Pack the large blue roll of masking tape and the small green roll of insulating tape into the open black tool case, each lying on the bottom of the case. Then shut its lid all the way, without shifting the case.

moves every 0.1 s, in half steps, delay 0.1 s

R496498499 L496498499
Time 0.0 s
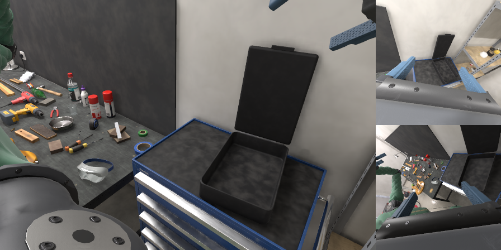C532 R543510340463557573589544511110e604577234 L440495422582542539546492411110e327553467

L498508510
L502524529500498500496
L503544546499498502500
L505558564499498502494
L504568572499496502500
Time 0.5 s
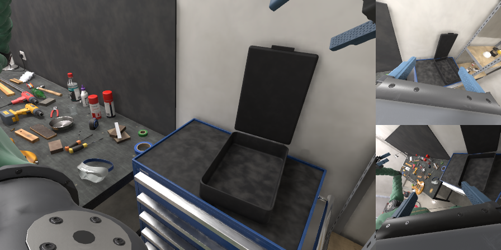C532 R543510340463557574589544511110e604577234 L442502430581543539547492412104e322559465

L504572572499496504497
L507576571499496504500
L507578569499496502497
L506580569500494504500
L504582566500494504497
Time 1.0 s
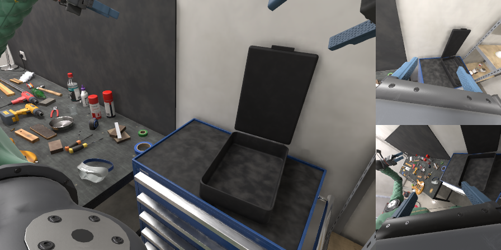C532 R543510341463557573589544511110e604577234 L445524451579546542550493414098e304572454

L506584562499496502500
R499498497 L504586562499496502500e465518469
L501586558499494504500e471514476
L502590556499494504495e484514481
L502590550499496504500
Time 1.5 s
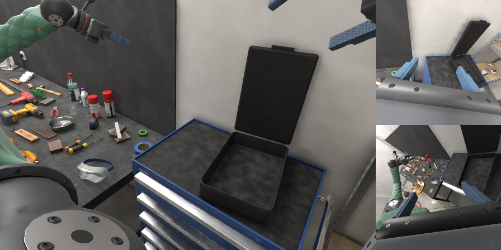C532 R543510341463557573589544511110e604577234 L447551470575549545554493416090e291575443

L501592548499496504497
L499594547499496504500
L500596545499496504497
L499594542500494504500
L498598538500494504497e506538496
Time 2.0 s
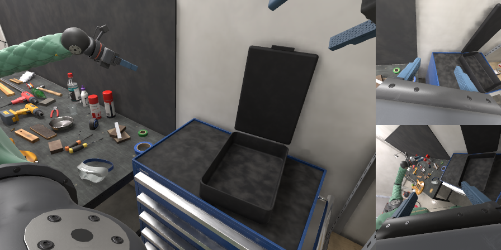C532 R543510341463557573589544511110e604577234 L447577483571552547557495418084e288581439

L497598535499496504500
L496600533499496504497
L495602530499494504500
L494602526499494504497
L495600524499496504500
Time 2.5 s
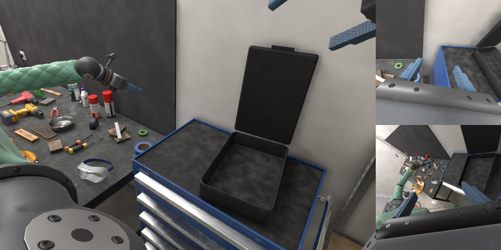C532 R543510341463557573589544511110e604577234 L447603492568555549561495421075e288588436

L494602521499496504497e516552493
L494604521499494504500e516554491
L494600521500494504497
L494606521500496504500
L495602519499496504497
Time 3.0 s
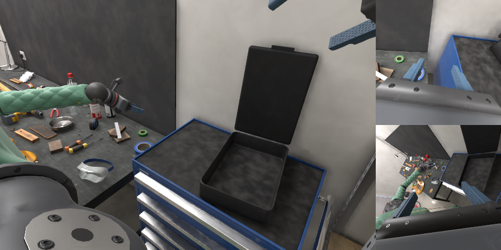C532 R543510341463557573589544511110e604577234 L446632498564558551564497423069e290601433

L494604521499496504500e524562488
L494600521499496504497e524556488
L492602521499494504500e527558487
L494602521499494504497e529560486
L495602519500496504500e532560484
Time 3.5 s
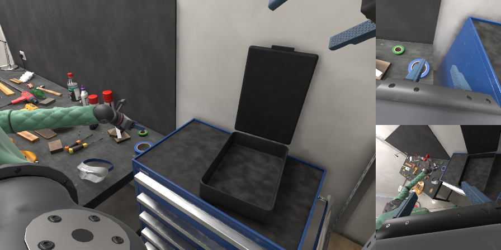C532 R543510341463557573589544511110e604577234 L445664505559561552567498426060e296618428

L494602521500496504500e534558485
L492602521499494504500e536556486
L495598519499494504496e537554487
L495584518
L496562511499498502500
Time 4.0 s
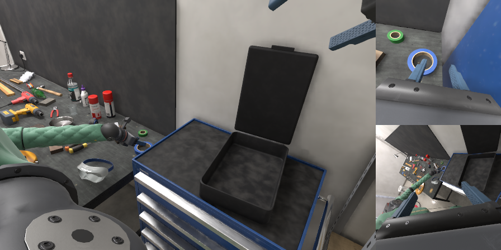C532 R543510341463557573589544511110e604577234 L444690511555564554570500429056e302630424

L496538505
L497512503
L498500499
hold
hold
hold
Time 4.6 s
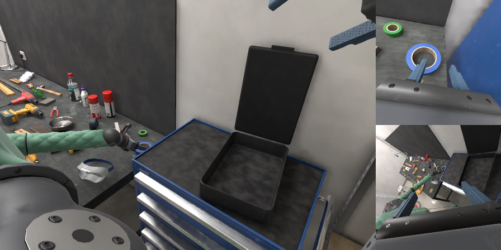C532 R543510340463557573589544511110e604577234 L443697512554564554571500429056e305634422

L498496499
L498494499
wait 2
L500498500
L510508508
L519520518
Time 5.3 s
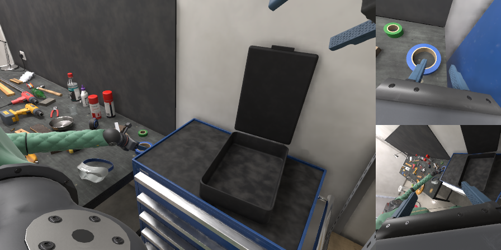C532 R543510340463557573589544511110e604577234 L443697512554564554571500429056e305634423

L525532525
L526536527
L524540522e547524512
L517536517e541520510
L508532512e535520505
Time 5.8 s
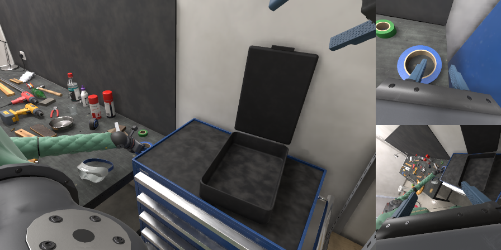C532 R543510341463557573589544511110e604577234 L450706519555564554570500429056e315640425

L506528507e529518503
L503514503e520510504
Le513504505
hold
L498498499500498500460
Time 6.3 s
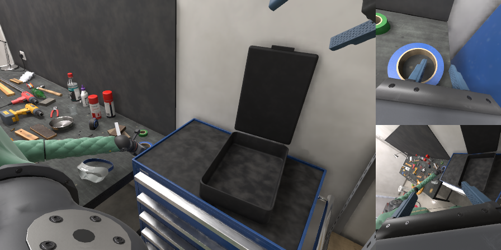C532 R543510340463557573589544511110e604577234 L452712521555564554570500429056e320643425

L498496499500498500460
L499496497500500500460
L498496499500500500460
L498498499500500500470
hold
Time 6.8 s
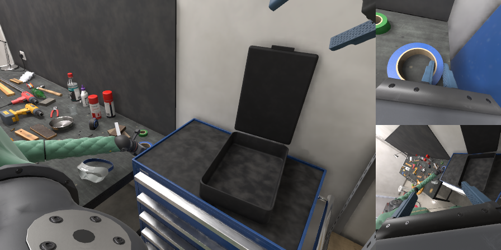C532 R543510340463557573589544511110e604577234 L452712521554564554571500430021e320644424

hold
hold
L498494499
L496476499
L495454496
L495436496e485474516
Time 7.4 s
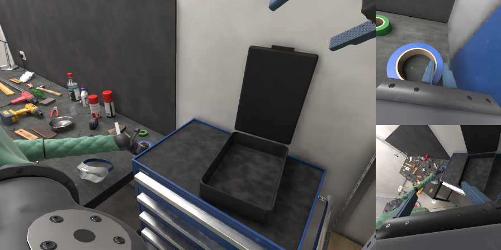C532 R543510341463557573589544511110e604577234 L452709521554564554571500430020e319643425

L494430493e484470519
L494434493e487472516
L496448494e491480512
L496468499
hold
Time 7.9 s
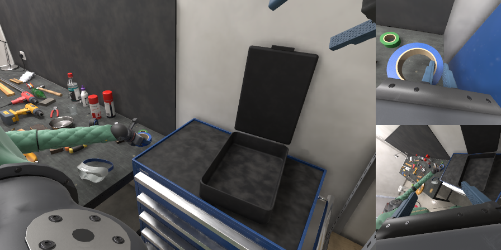C532 R543510340463557573589544511110e604577234 L451693520554564554571500430020e313635428

hold
hold
L511470489502504501500
L522442481502506501500
L532422474500508500500
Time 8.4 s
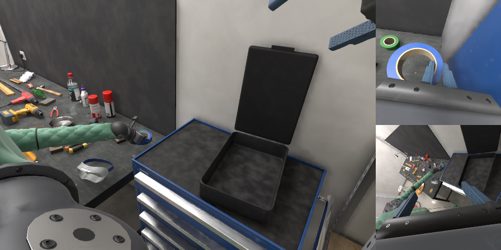C532 R543510341463557573589544511110e604577234 L453687518555564553569500428020e313633429

L540406468500510500500e509472531
L543398467500512500500e512468537
L545400466500512500500e517474534
L547406462500512500500e524482531
L550408459500512500500e531486531
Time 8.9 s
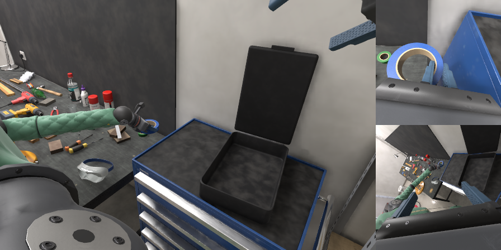C532 R543510341463557573589544511110e604577234 L464664510560564548563500422020e313627435

L556412455500512500500e540492530
L564416452501514498500e548496531
L567424449501514498500
L570432446500514500500
L576440442500514500500
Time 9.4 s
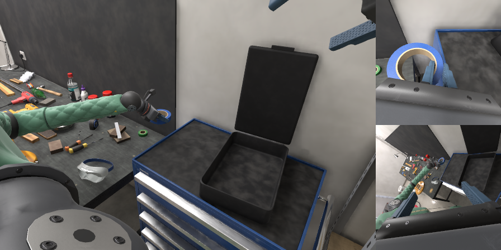C532 R543510340463557573589544511110e604577234 L483641496566564540551500414020e326625444

L580448439500514500500
L582456438500516500500
L583464436500516500500e586516521
L584474434501514498500e589518515
L586480433501514498500e594520511
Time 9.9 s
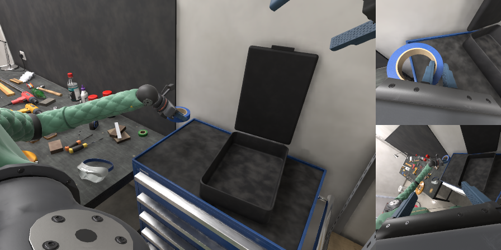C532 R543510340463557573589544511110e604577234 L507630478570564530539500408020e347630449

L586488435500514500500e594522506
L589494432500514500500e597522503
L586494433501514498500e596518501
L587496431500514500500
L586496433500514500500
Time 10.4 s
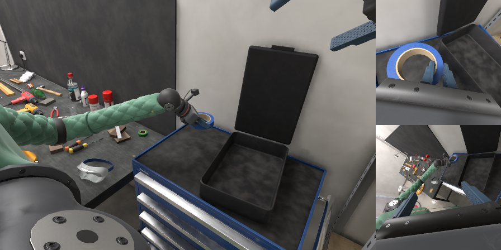C532 R543510340463557573589544511110e604577234 L532629460574564521526500404020e372635450

L587496431500514500500
L586496433500514500500
L587496431501514498500
L586496435501512498500
L584496434500512500500
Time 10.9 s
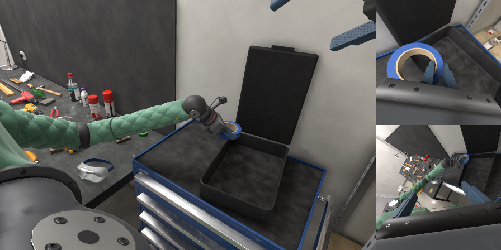C532 R543510340463557573589544511110e604577234 L555629443576564512515500401020e392637448

L584496432500514500500
L586500435501514498500
L575526445501510498500
L566552457500508500500
L543576478
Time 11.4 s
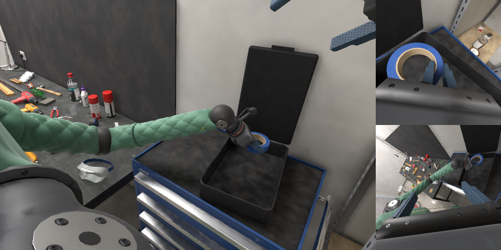C532 R543511340463557573589544511110e604576234 L578634426576564503503500400020e415637441

L524584494501502498500
L508574501
L499552502
L497526501
hold
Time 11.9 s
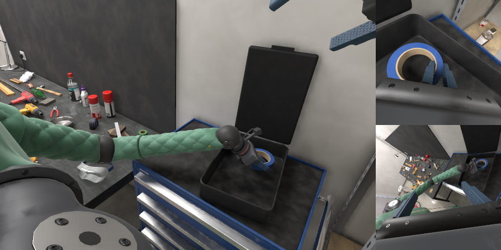C532 R543510340463557574589544511110e604576235 L584653424577564502502500400020e418644434

hold
hold
hold
hold
L493496502
hold
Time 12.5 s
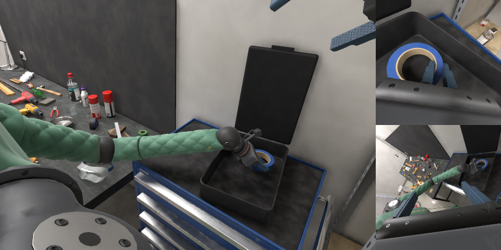C532 R543511340463557574589544511110e604576235 L584653424577564502502501400020e418644434

hold
hold
hold
L496500500
L496504500
L496508500
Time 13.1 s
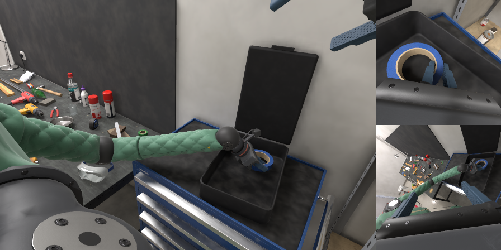C532 R543511340463557574589544511110e604576235 L584654425577564502502501400020e418644434

L498508499
L498508499
L496506499
L496506499
L498508499
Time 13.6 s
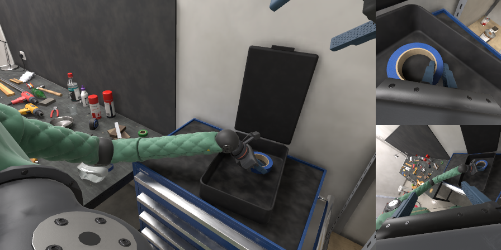C532 R543510340463557574589544511110e604576235 L584657425577564502502501400020e417645434

L496496499
hold
L499496502
hold
hold
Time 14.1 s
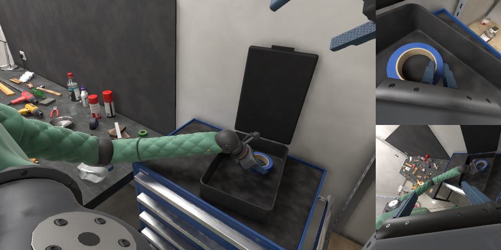C532 R543511340463557573589544511110e604576235 L584657425577564502502500400020e417645434

L496496499
L496496499500500500526
hold
hold
hold
hold
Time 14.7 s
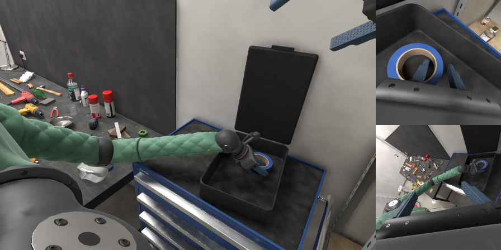C532 R543510340463557574589544511110e604576235 L584657425577564502502500400046e417645434

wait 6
L499498497
hold
hold
hold
L492470499
L487444499
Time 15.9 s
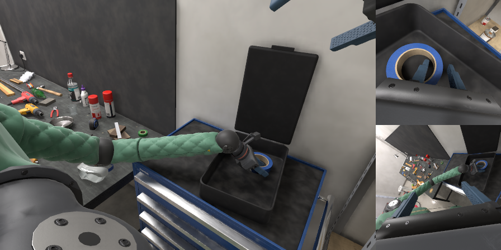C532 R543511340463557574589544511110e604576235 L584656424577564502502500400046e418645433

L481418504
L473404509500498500503
L457408522500496500500
L441420537498494499508
L426444557498490499500
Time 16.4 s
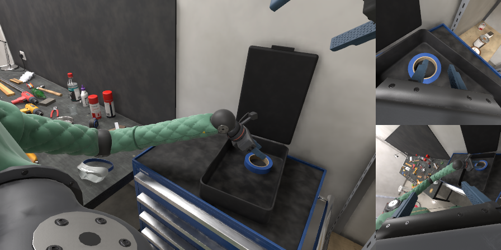C532 R543511340463557574589544511110e604576235 L574632430577564504505500400054e413638442

L418470567500490500505
L416486573500490500500
L416496573500488500505
L416498573500488500500
L416498573500488500505
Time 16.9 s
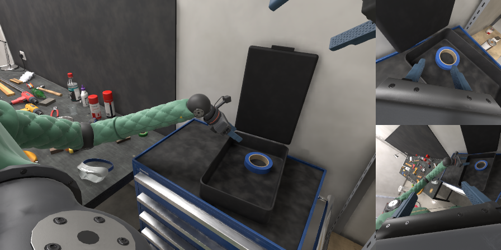C532 R543510340463557574589544511110e604576234 L554629447576564511514500401064e396637447

L415498574500486500500
L416498573500488500505
L416498573500488500500
L413500576500488500505
L416502573500488500500e429482507
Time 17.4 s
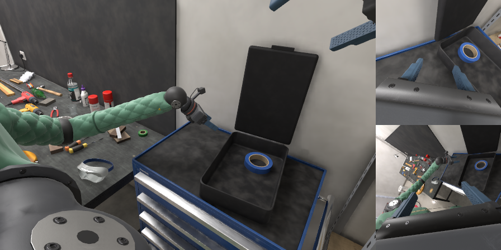C532 R543510340463557574589544511110e604577234 L531629468574564520526500403079e373634450

L415506574500486500504e429480505
L416512573500486500500
L413516574500486500503
L413520574500486500500
L415524574500486500500
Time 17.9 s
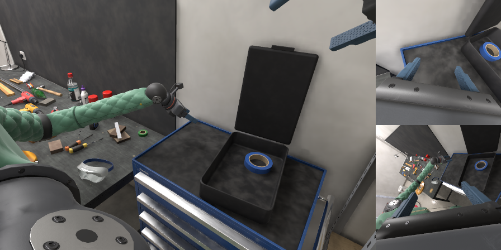C532 R543510340463557574589544511110e604577234 L509632488571564529538500408086e351629451

L419530571500486500500
L417534571502486501504
R496498499 L420540568502486501500
L419544570500484500500e456490487
L421548566500484500500
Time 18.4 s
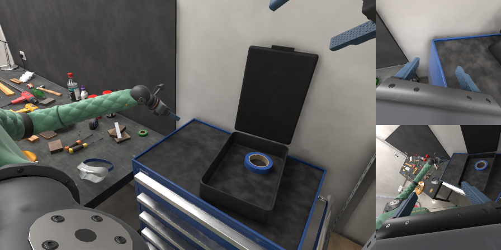C532 R543510340463557574589544511110e604577234 L485644510566564539551500414090e330625446

L426550564500486500500
L426556564500486500500
L429558561500486500500
L430562559500484500500
L430562559500484500500
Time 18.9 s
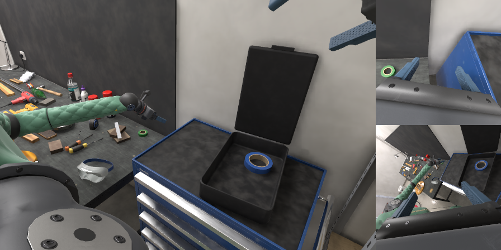C532 R543510340463557573589544511110e604577234 L465660527560565547563499422090e321625441

L431564557502486501500e491510490
L431562555502486501500e495510492
L431562555500484500500e502514490
L433562557500484500500e506516490
L431566557500486500500e510518491
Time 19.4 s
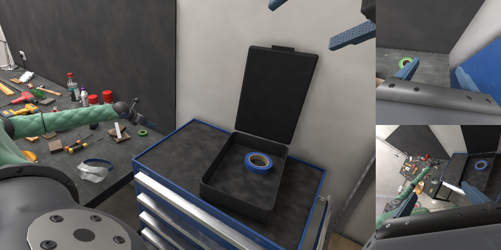C532 R543510340463557573589544511110e604577234 L448676542553565555572500431090e317627438

L433562556500486500500e513520494
L433560556502484501500e517520496
L437558553502486501500
L447546542500488500500
L461534530500490500500
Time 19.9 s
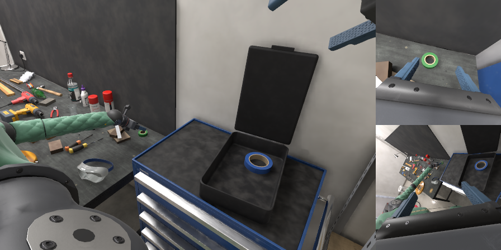C532 R543510341463557573589544511110e604577234 L431694558546565561580500440090e318630436

L480516514
hold
hold
hold
hold
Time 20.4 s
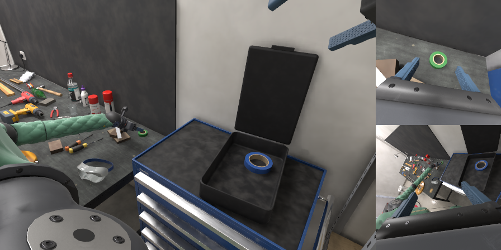C532 R543510340463557573589544511110e604577234 L427697561544565563582500443090e319632436

hold
L501496498
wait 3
L508510507
L517526517
L521536523
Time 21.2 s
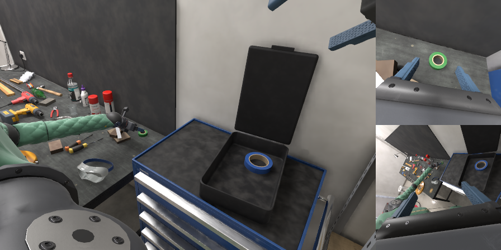C532 R543510340463557573589544511110e604577234 L429701563544565562582500443090e324634437

L522536526
L520536525
L517532522
L512526518
L510518513
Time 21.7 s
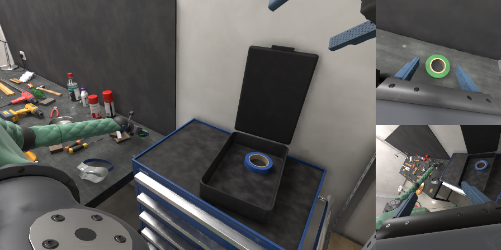C532 R543510341463557573589544511110e604577234 L435711570544565562582499443090e336637440

L504510506
hold
hold
L499496497500500500460
L501496498500500500460
L501498498500500500460
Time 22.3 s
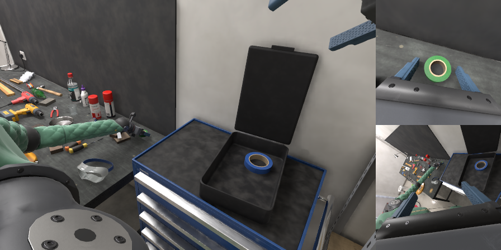C532 R543510340463557573589544511110e604577234 L435712571544565562582500443090e338638440

L499498497500500500460
L498496499500500500460
L499496497500500500490
L499494497500500500490
L496478494500500500490
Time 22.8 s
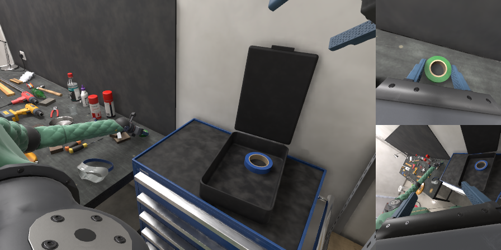C532 R543510341463557573589544511110e604577234 L436712571544565562582500443061e338638440

L494458493
L492442493
L493430491e479476509
L494432493e481476510
L496446494e490482509
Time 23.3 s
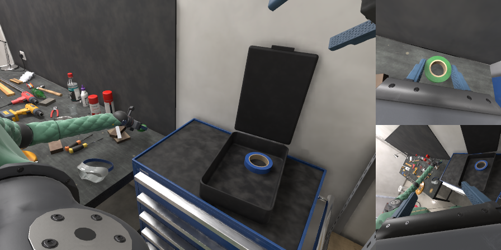C532 R543510340463557573589544511110e604577234 L434699569544565563582500443061e332634440

L498470495e500492506
hold
hold
hold
hold
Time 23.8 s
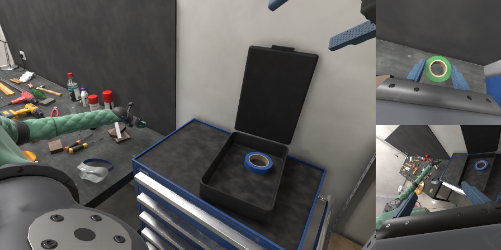C532 R543510341463557573589544511110e604577234 L434694569544565562582500443061e328631441

hold
hold
hold
L498496499
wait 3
L514480480501504498500
L531462458501508498500
L544448442500510500500
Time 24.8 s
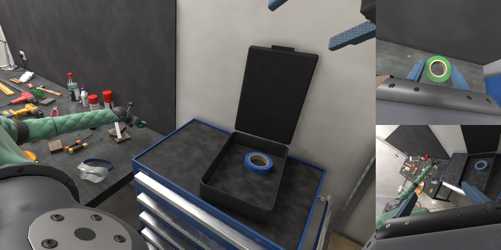C532 R543510341463557573589544511110e604577234 L435693567545564562581499442061e327631441

L554438433500514500500
L559434431500514500500
L560434429500514500500e498486510
L557436430500516500500
L560434429500516500500
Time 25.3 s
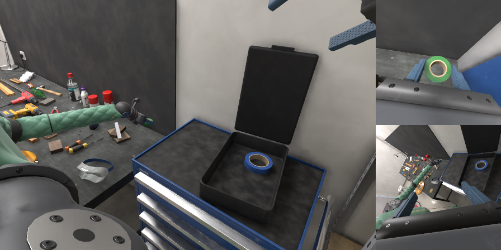C532 R543510340463557573589544511110e604577234 L451676548552564556573500432061e322627441

L560434429500516500500
L557434430498514499500
L557434430499514497500
L557434430501516498500
L558436428500516500500
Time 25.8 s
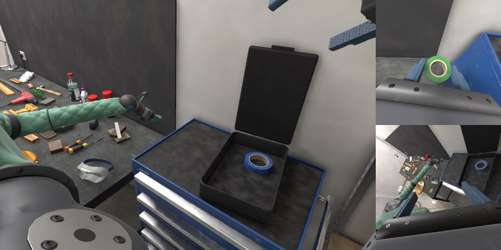C532 R543510340463557573589544511110e604577234 L466660531559564549564500423061e323625442

L561438427500514500500e531494520
L561444427500514500500e535498520
L561444425500516500500
L560452423498516499500
L563452420498514499500
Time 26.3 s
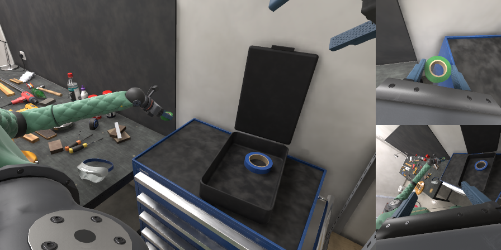C532 R543511340463557573589544511110e604577234 L484643509566564539551500414061e330625447

L563458420500514500500
L563462420500514500500
L567466417500514500500
L567470417501514498500e567514511
L567476417501514498500
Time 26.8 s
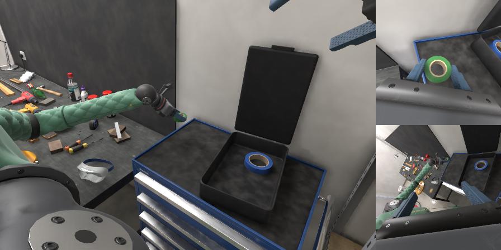C532 R543511340463557573589544511110e604577234 L501634489570565531541500409061e342628449

L567478415498514499500
L565482416498512499500
L566488414500512500500
L567492417500512500500
L567494417500512500500
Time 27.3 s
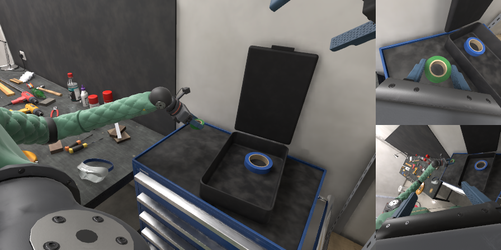C532 R543511340463557573589544511110e604577234 L522629463573564522529500404061e364635449

L565496416501512498500
L566496414499512497500e578514492
L566496414498512499500
L565496416500512500500
L566498414500512500500
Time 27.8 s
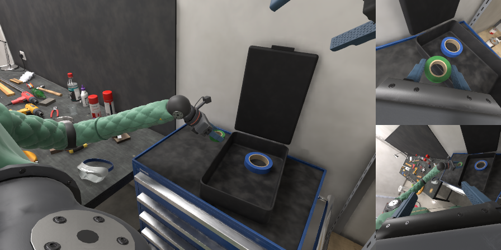C532 R543511340463557573589544511110e604577234 L539629442575564514519499402061e380638447

L565496416500512500500
L566496414500512500500
L565500416500512500500
L563514420501512498500
L559532431501510498500
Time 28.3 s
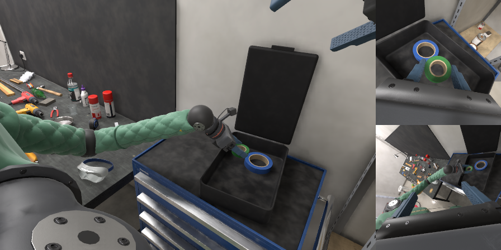C532 R543511340463557573589544511110e604576234 L559629418576565505507500400061e403642441

L547560452
L534584474498504499500
L518586492
L509578499
L504556501
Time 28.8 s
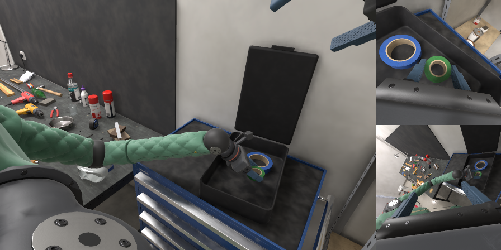C532 R543511340463557574589544511110e604576234 L571647407577564501502499400061e411649432

L500536500502498501523
L498516499
L496504499500500500500
hold
hold
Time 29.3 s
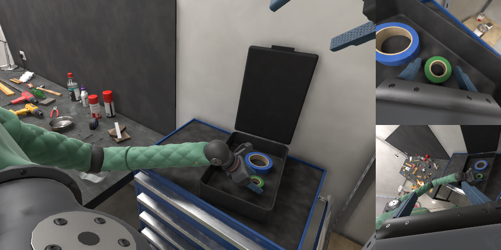C532 R543511340463557574589544511110e604576234 L572657407576564501502500400084e409652429

hold
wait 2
L496496500
hold
L497496501
Le509494505
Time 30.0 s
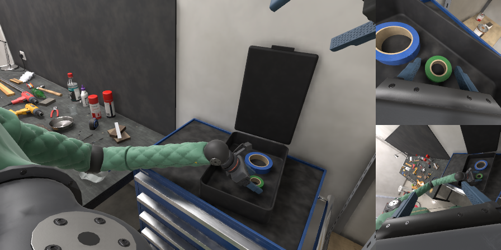C532 R543511340463557574589544511110e604576234 L572657408576565501502500400084e409652430

hold
R497498501501500498500 L496494500
R501504509501498492500 L492474499
R504514519502498484493 L487448499
R508522529506496474500 L482422502
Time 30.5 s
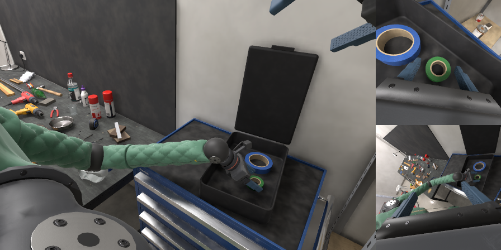C532 R544512342465558573591540512110e604576235 L571653408576565501502500400084e409651431

R512528535506496468488 L473406502
R515532538507496466500 L457408507500496500500
R515532540507494464496 L437416512500494500500
R515530540507494464500 L417438519500490500500
R515530538507496466495 L404460525500488500500
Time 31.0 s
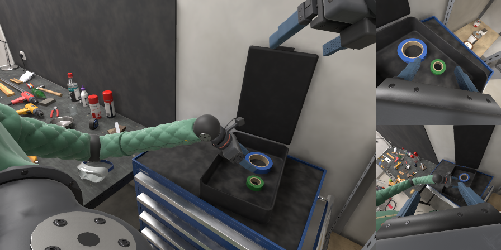C532 R549521352480562576598510518094e605579240 L559631410576564504506500400084e406645438

R515532538507496466500 L397476529500488500500
R515530538506496464496 L394486530500488500500
R517530539506496464500 L396490530500488500500e411496513
R518530541507496464495 L396492530500488500500e408492511
R517530539507496466500 L396492530500486500500e407490507
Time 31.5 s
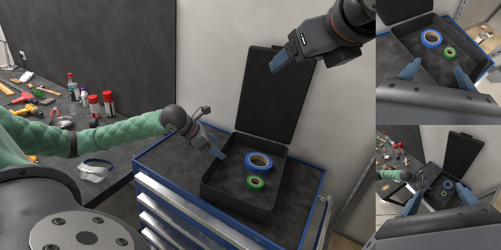C532 R555531364499561579594473522080e605583245 L529626419575564514518500402084e378644443

R517532539507494464495 L394490530500486500500
R515530538507494464500 L394490530500488500500
R515530540507496464496 L392490529500486500500
R516528541507496464500 L391490531500486500500
R515528540507496466495 L398490531500488500500
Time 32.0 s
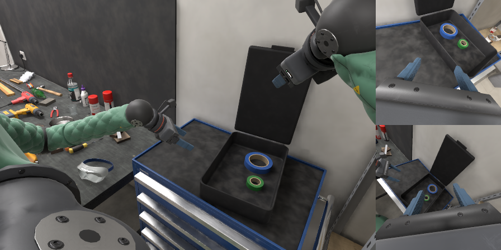C532 R561540376514553584578442524071e604588246 L500623427573564524531500405084e348639443

R515530538507496466500 L400490530500488500500e396458496
R517528539507494464496 L404490527500488500500e399452495
R515526538507494464500 L420492523499490502500e417458493
R513526537507496466497 L440494515500492500500e438466493
R513522528504498474500 L469496507e469480497
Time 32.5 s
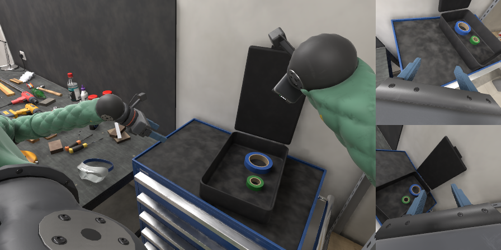C532 R565548386524543587556420523059e603593246 L479621434571564530539499408084e325629441

R509516521504498480500 Le494494500
R505504510
R499500502
hold
hold
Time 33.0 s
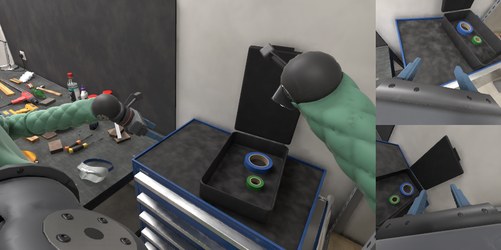C532 R567551390528538588546414522059e602596247 L476621435570564531541500409084e321626440

hold
hold
R497496497
L501500498
R497496497
hold
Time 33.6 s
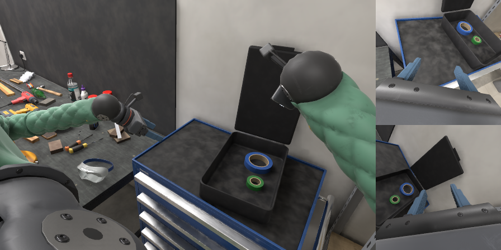C532 R567551390528538588546414522059e602596247 L477621435570564531540500409084e321627440

hold
R496496499
Re493530523
Re486556537
Re480566546
R498496499501500498500e479566548
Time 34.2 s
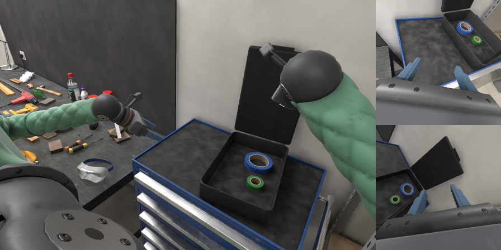C532 R567551389528538588546414522059e600601250 L477622435570564531540500409084e321627440

Re475568553
Re473566554
Re472562556
Re469564559
Re466562560
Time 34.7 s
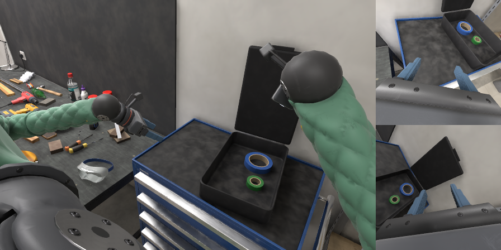C532 R567551390528537589545414522059e594618263 L477622435570564531540500409084e321627440

Re461560562
Re458558563
Re458554563
Re456552564
R499498497e453548565
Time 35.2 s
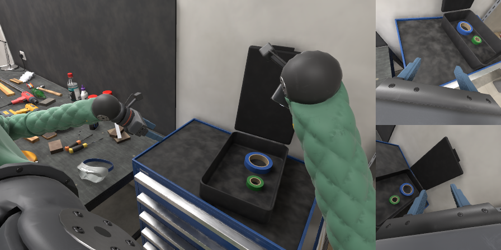C532 R567551390528537589545414522059e584633278 L476622435570564531540499409084e321627440

Re454544564
Re451540565
Re449538566
Re446534567
Re447532565
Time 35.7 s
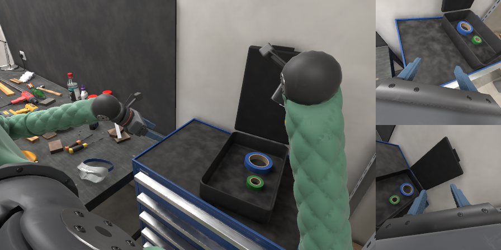C532 R567551390528537589545414522059e571645296 L476622435570564531540499409084e321627440

Re445528564
Re442524566
Re442522566
Re448516557
hold
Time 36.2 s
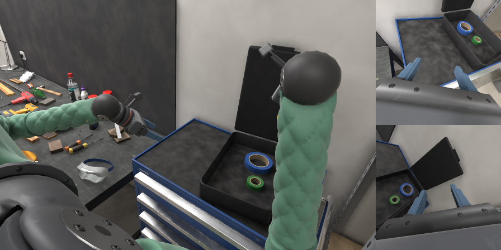C532 R566551390528537589545414522059e557652314 L476622435570564531540499409084e321627440

L501496496
hold
hold
hold
R500496500
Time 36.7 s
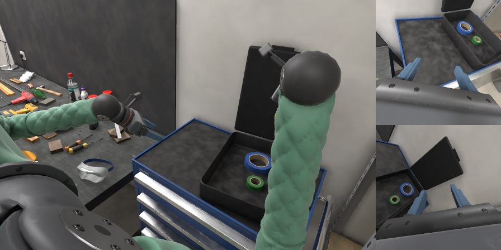C532 R567551390528537588545414522059e554653318 L476622435570564531540499409084e321627440

R506494517497496501500e520488493
R515488538496492500500e549470478
R524484559493488502500e579446462
R531480574490486503500e601424451
R535478582489484502500e600410459
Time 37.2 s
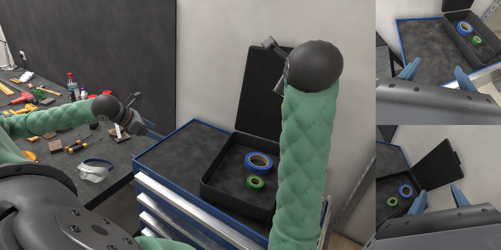C532 R570548401522542588544415529059e570640311 L476622435570564531540499409084e321627440

R534478584489482500500e562426500
R531478585491482501500e528442539
R530476589490482503500e514448559
R530476589490484503500e508446563
R530476589489484500500e504444566
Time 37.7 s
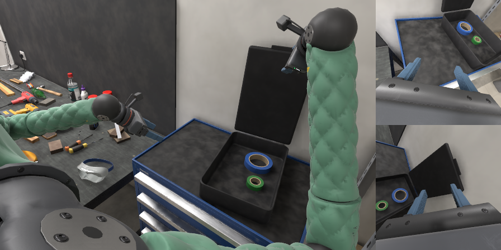C532 R580543425507552585540420545059e580622319 L477622435570564531540499409084e321627441

R531476585489484500500e503440565
R529480584491484501500e499442564
R524494587493486502500e492452559
R516510579496490500500e485472550
R507520565
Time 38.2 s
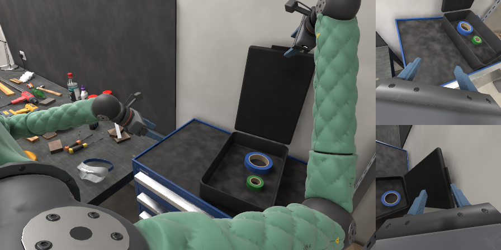C532 R587540448496559580534425557059e581610332 L476622435570564531540499409084e321627440

R500522543500498500500
R498512521
hold
hold
hold
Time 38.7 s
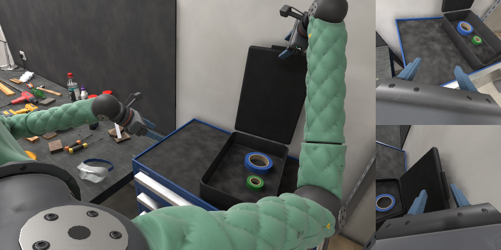C532 R588544459494560580532426559059e578609337 L476622435570564531540499409084e321627440

hold
hold
R504498495
R504496495
hold
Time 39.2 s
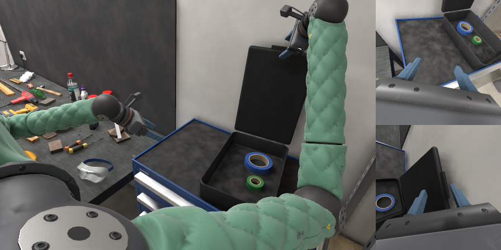C532 R588545459494560580532426559059e578609337 L476622435570564531540499409084e321627440

hold
hold
Re485506518
Re467516534
Re455520545
Re451520548
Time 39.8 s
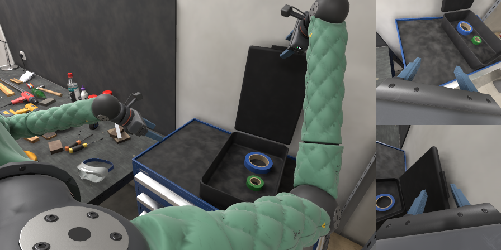C532 R589544459494560580532426559059e575611340 L476622435570564531540499409084e321627440

Re450518547
Re452514546
Re460508538
hold
hold
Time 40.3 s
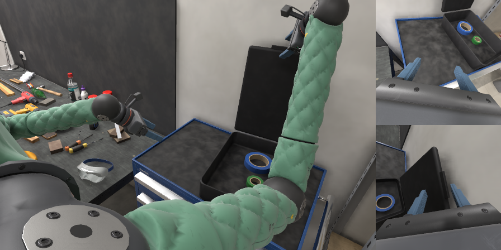C532 R588544459493560580532426559059e563615351 L476622435570564531540499409084e321627440

hold
hold
hold
R498510512e509498493
R497524529e519496484
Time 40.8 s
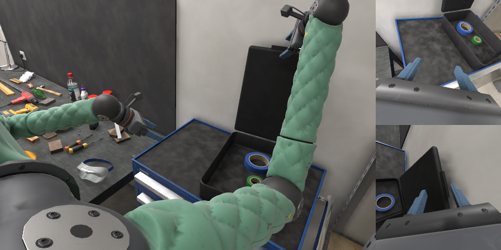C532 R588545459494560580532426559059e564615350 L476622435570564531540499409084e321627440

R501530537500502500500
R498528532
R486516503
R476504469503500499497
R468496445503500497500e495532481
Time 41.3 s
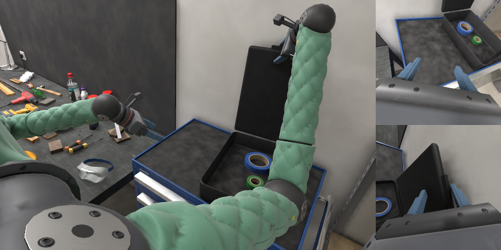C532 R587551466495560580533426559059e564617349 L477622435570564531540499409084e321627440

R465496435503500497500e493534480
R466496433503498499492e506528468
R467498431504498500492e528522444
R465508429504498500500e523528440
R465516429504496501500e502540451
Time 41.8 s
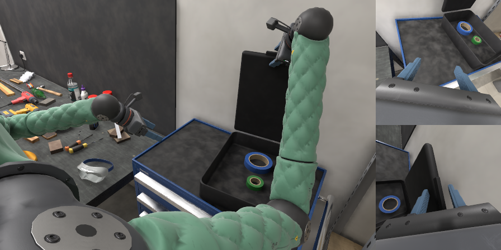C532 R577551450496557582531423555048e567625338 L476622435570564531540499409084e321627441

R462526427506494502500e487554452
R461532425508494501500e482562448
R456538419509494499500e476570439
R454542414509494499500e472570433
R455546412509494499500e464572426
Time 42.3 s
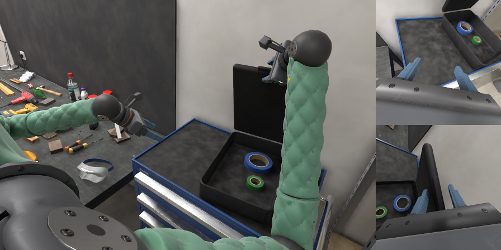C532 R567559430493552585528419552048e564640323 L476622435570564531540499409084e321627440

R455552412509494499500e458576419
R458558415509494499500e452576413
R463564419511494500500e446576406
R467570425511494500500e436574400
R467578429509494499500e428570393
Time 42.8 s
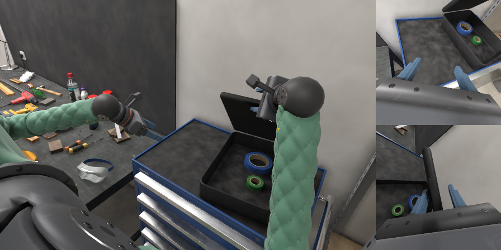C532 R555574408489544589525415545048e552660300 L476621435570564531540499409084e321627440

R471584435510494497500e419564389
R475588439510494497500e411560386
R477592444509494499500e406552388
R481592450509494499500e405540392
R483594455510494497500e403532396
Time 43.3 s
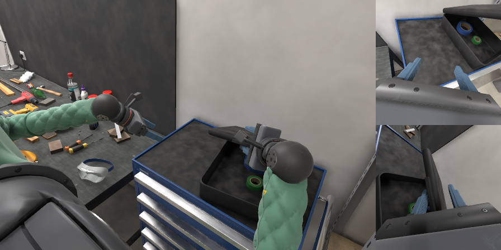C532 R547598391484536592522410539048e529678268 L476621435570564531540499409084e321627440

R485594460510496497500e405522403
R487588463508498497500e416512414
R488578465506500496500e424506425
R490566470e439502442
R492552476502500501500e456498459
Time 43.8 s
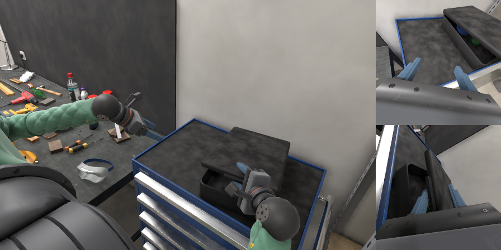C532 R542623381483529594518407532048e503683241 L476622435570564531540499409084e321627441

R494542483e469498471
R494534487e479500481
R496530488e482500485
R495524485500500500504e482498485
R486510469e479492470
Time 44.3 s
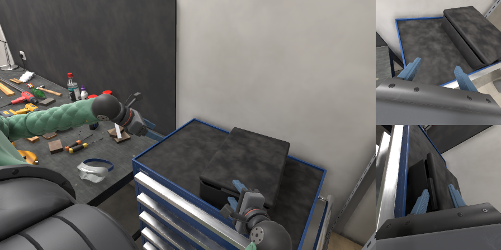C532 R540636376482529594518407532048e492683231 L476622435570564531540499409084e321627441

R484496449500500500528e480488458
R506476434497500503500e508484456
R533460431492500503516e544480464
R540458442492500503500e555480474
R533466459494500504500e547486484
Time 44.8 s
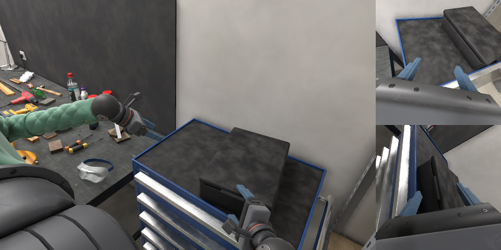C532 R542631362482532593519408535090e496678219 L476621435570564531540499409084e321627441

R519480478e529494496
Re512498502
hold
hold
hold
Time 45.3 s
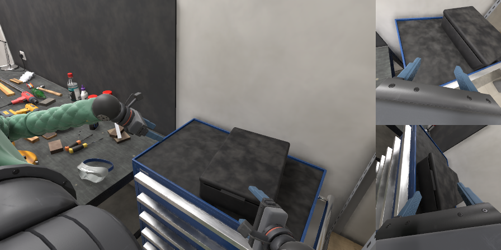C532 R546628358482533592521409537090e499677217 L476622435570564531540499409084e321627441

hold
hold
R501500498
hold
hold
hold
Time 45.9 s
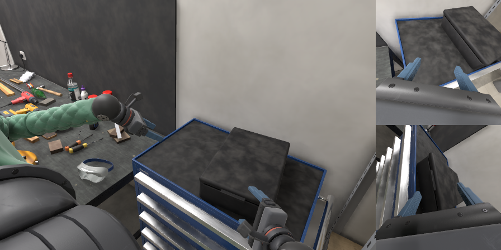C532 R546628358482533592521409537090e499677217 L477622435570564531540499409084e321627441

hold
hold
hold
hold
hold
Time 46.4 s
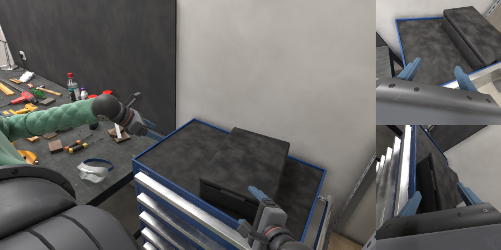C532 R546628358482533592521409537090e499677217 L476622435570564531540499409084e321627441

hold
hold
hold
hold
hold
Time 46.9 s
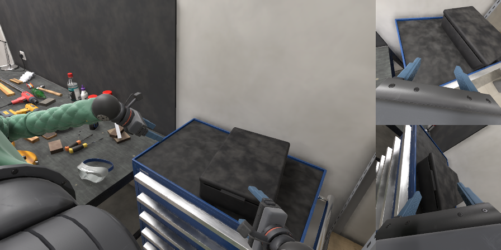C532 R546628358482533592521409537090e499677217 L476622435570564531540499409084e321627441

done
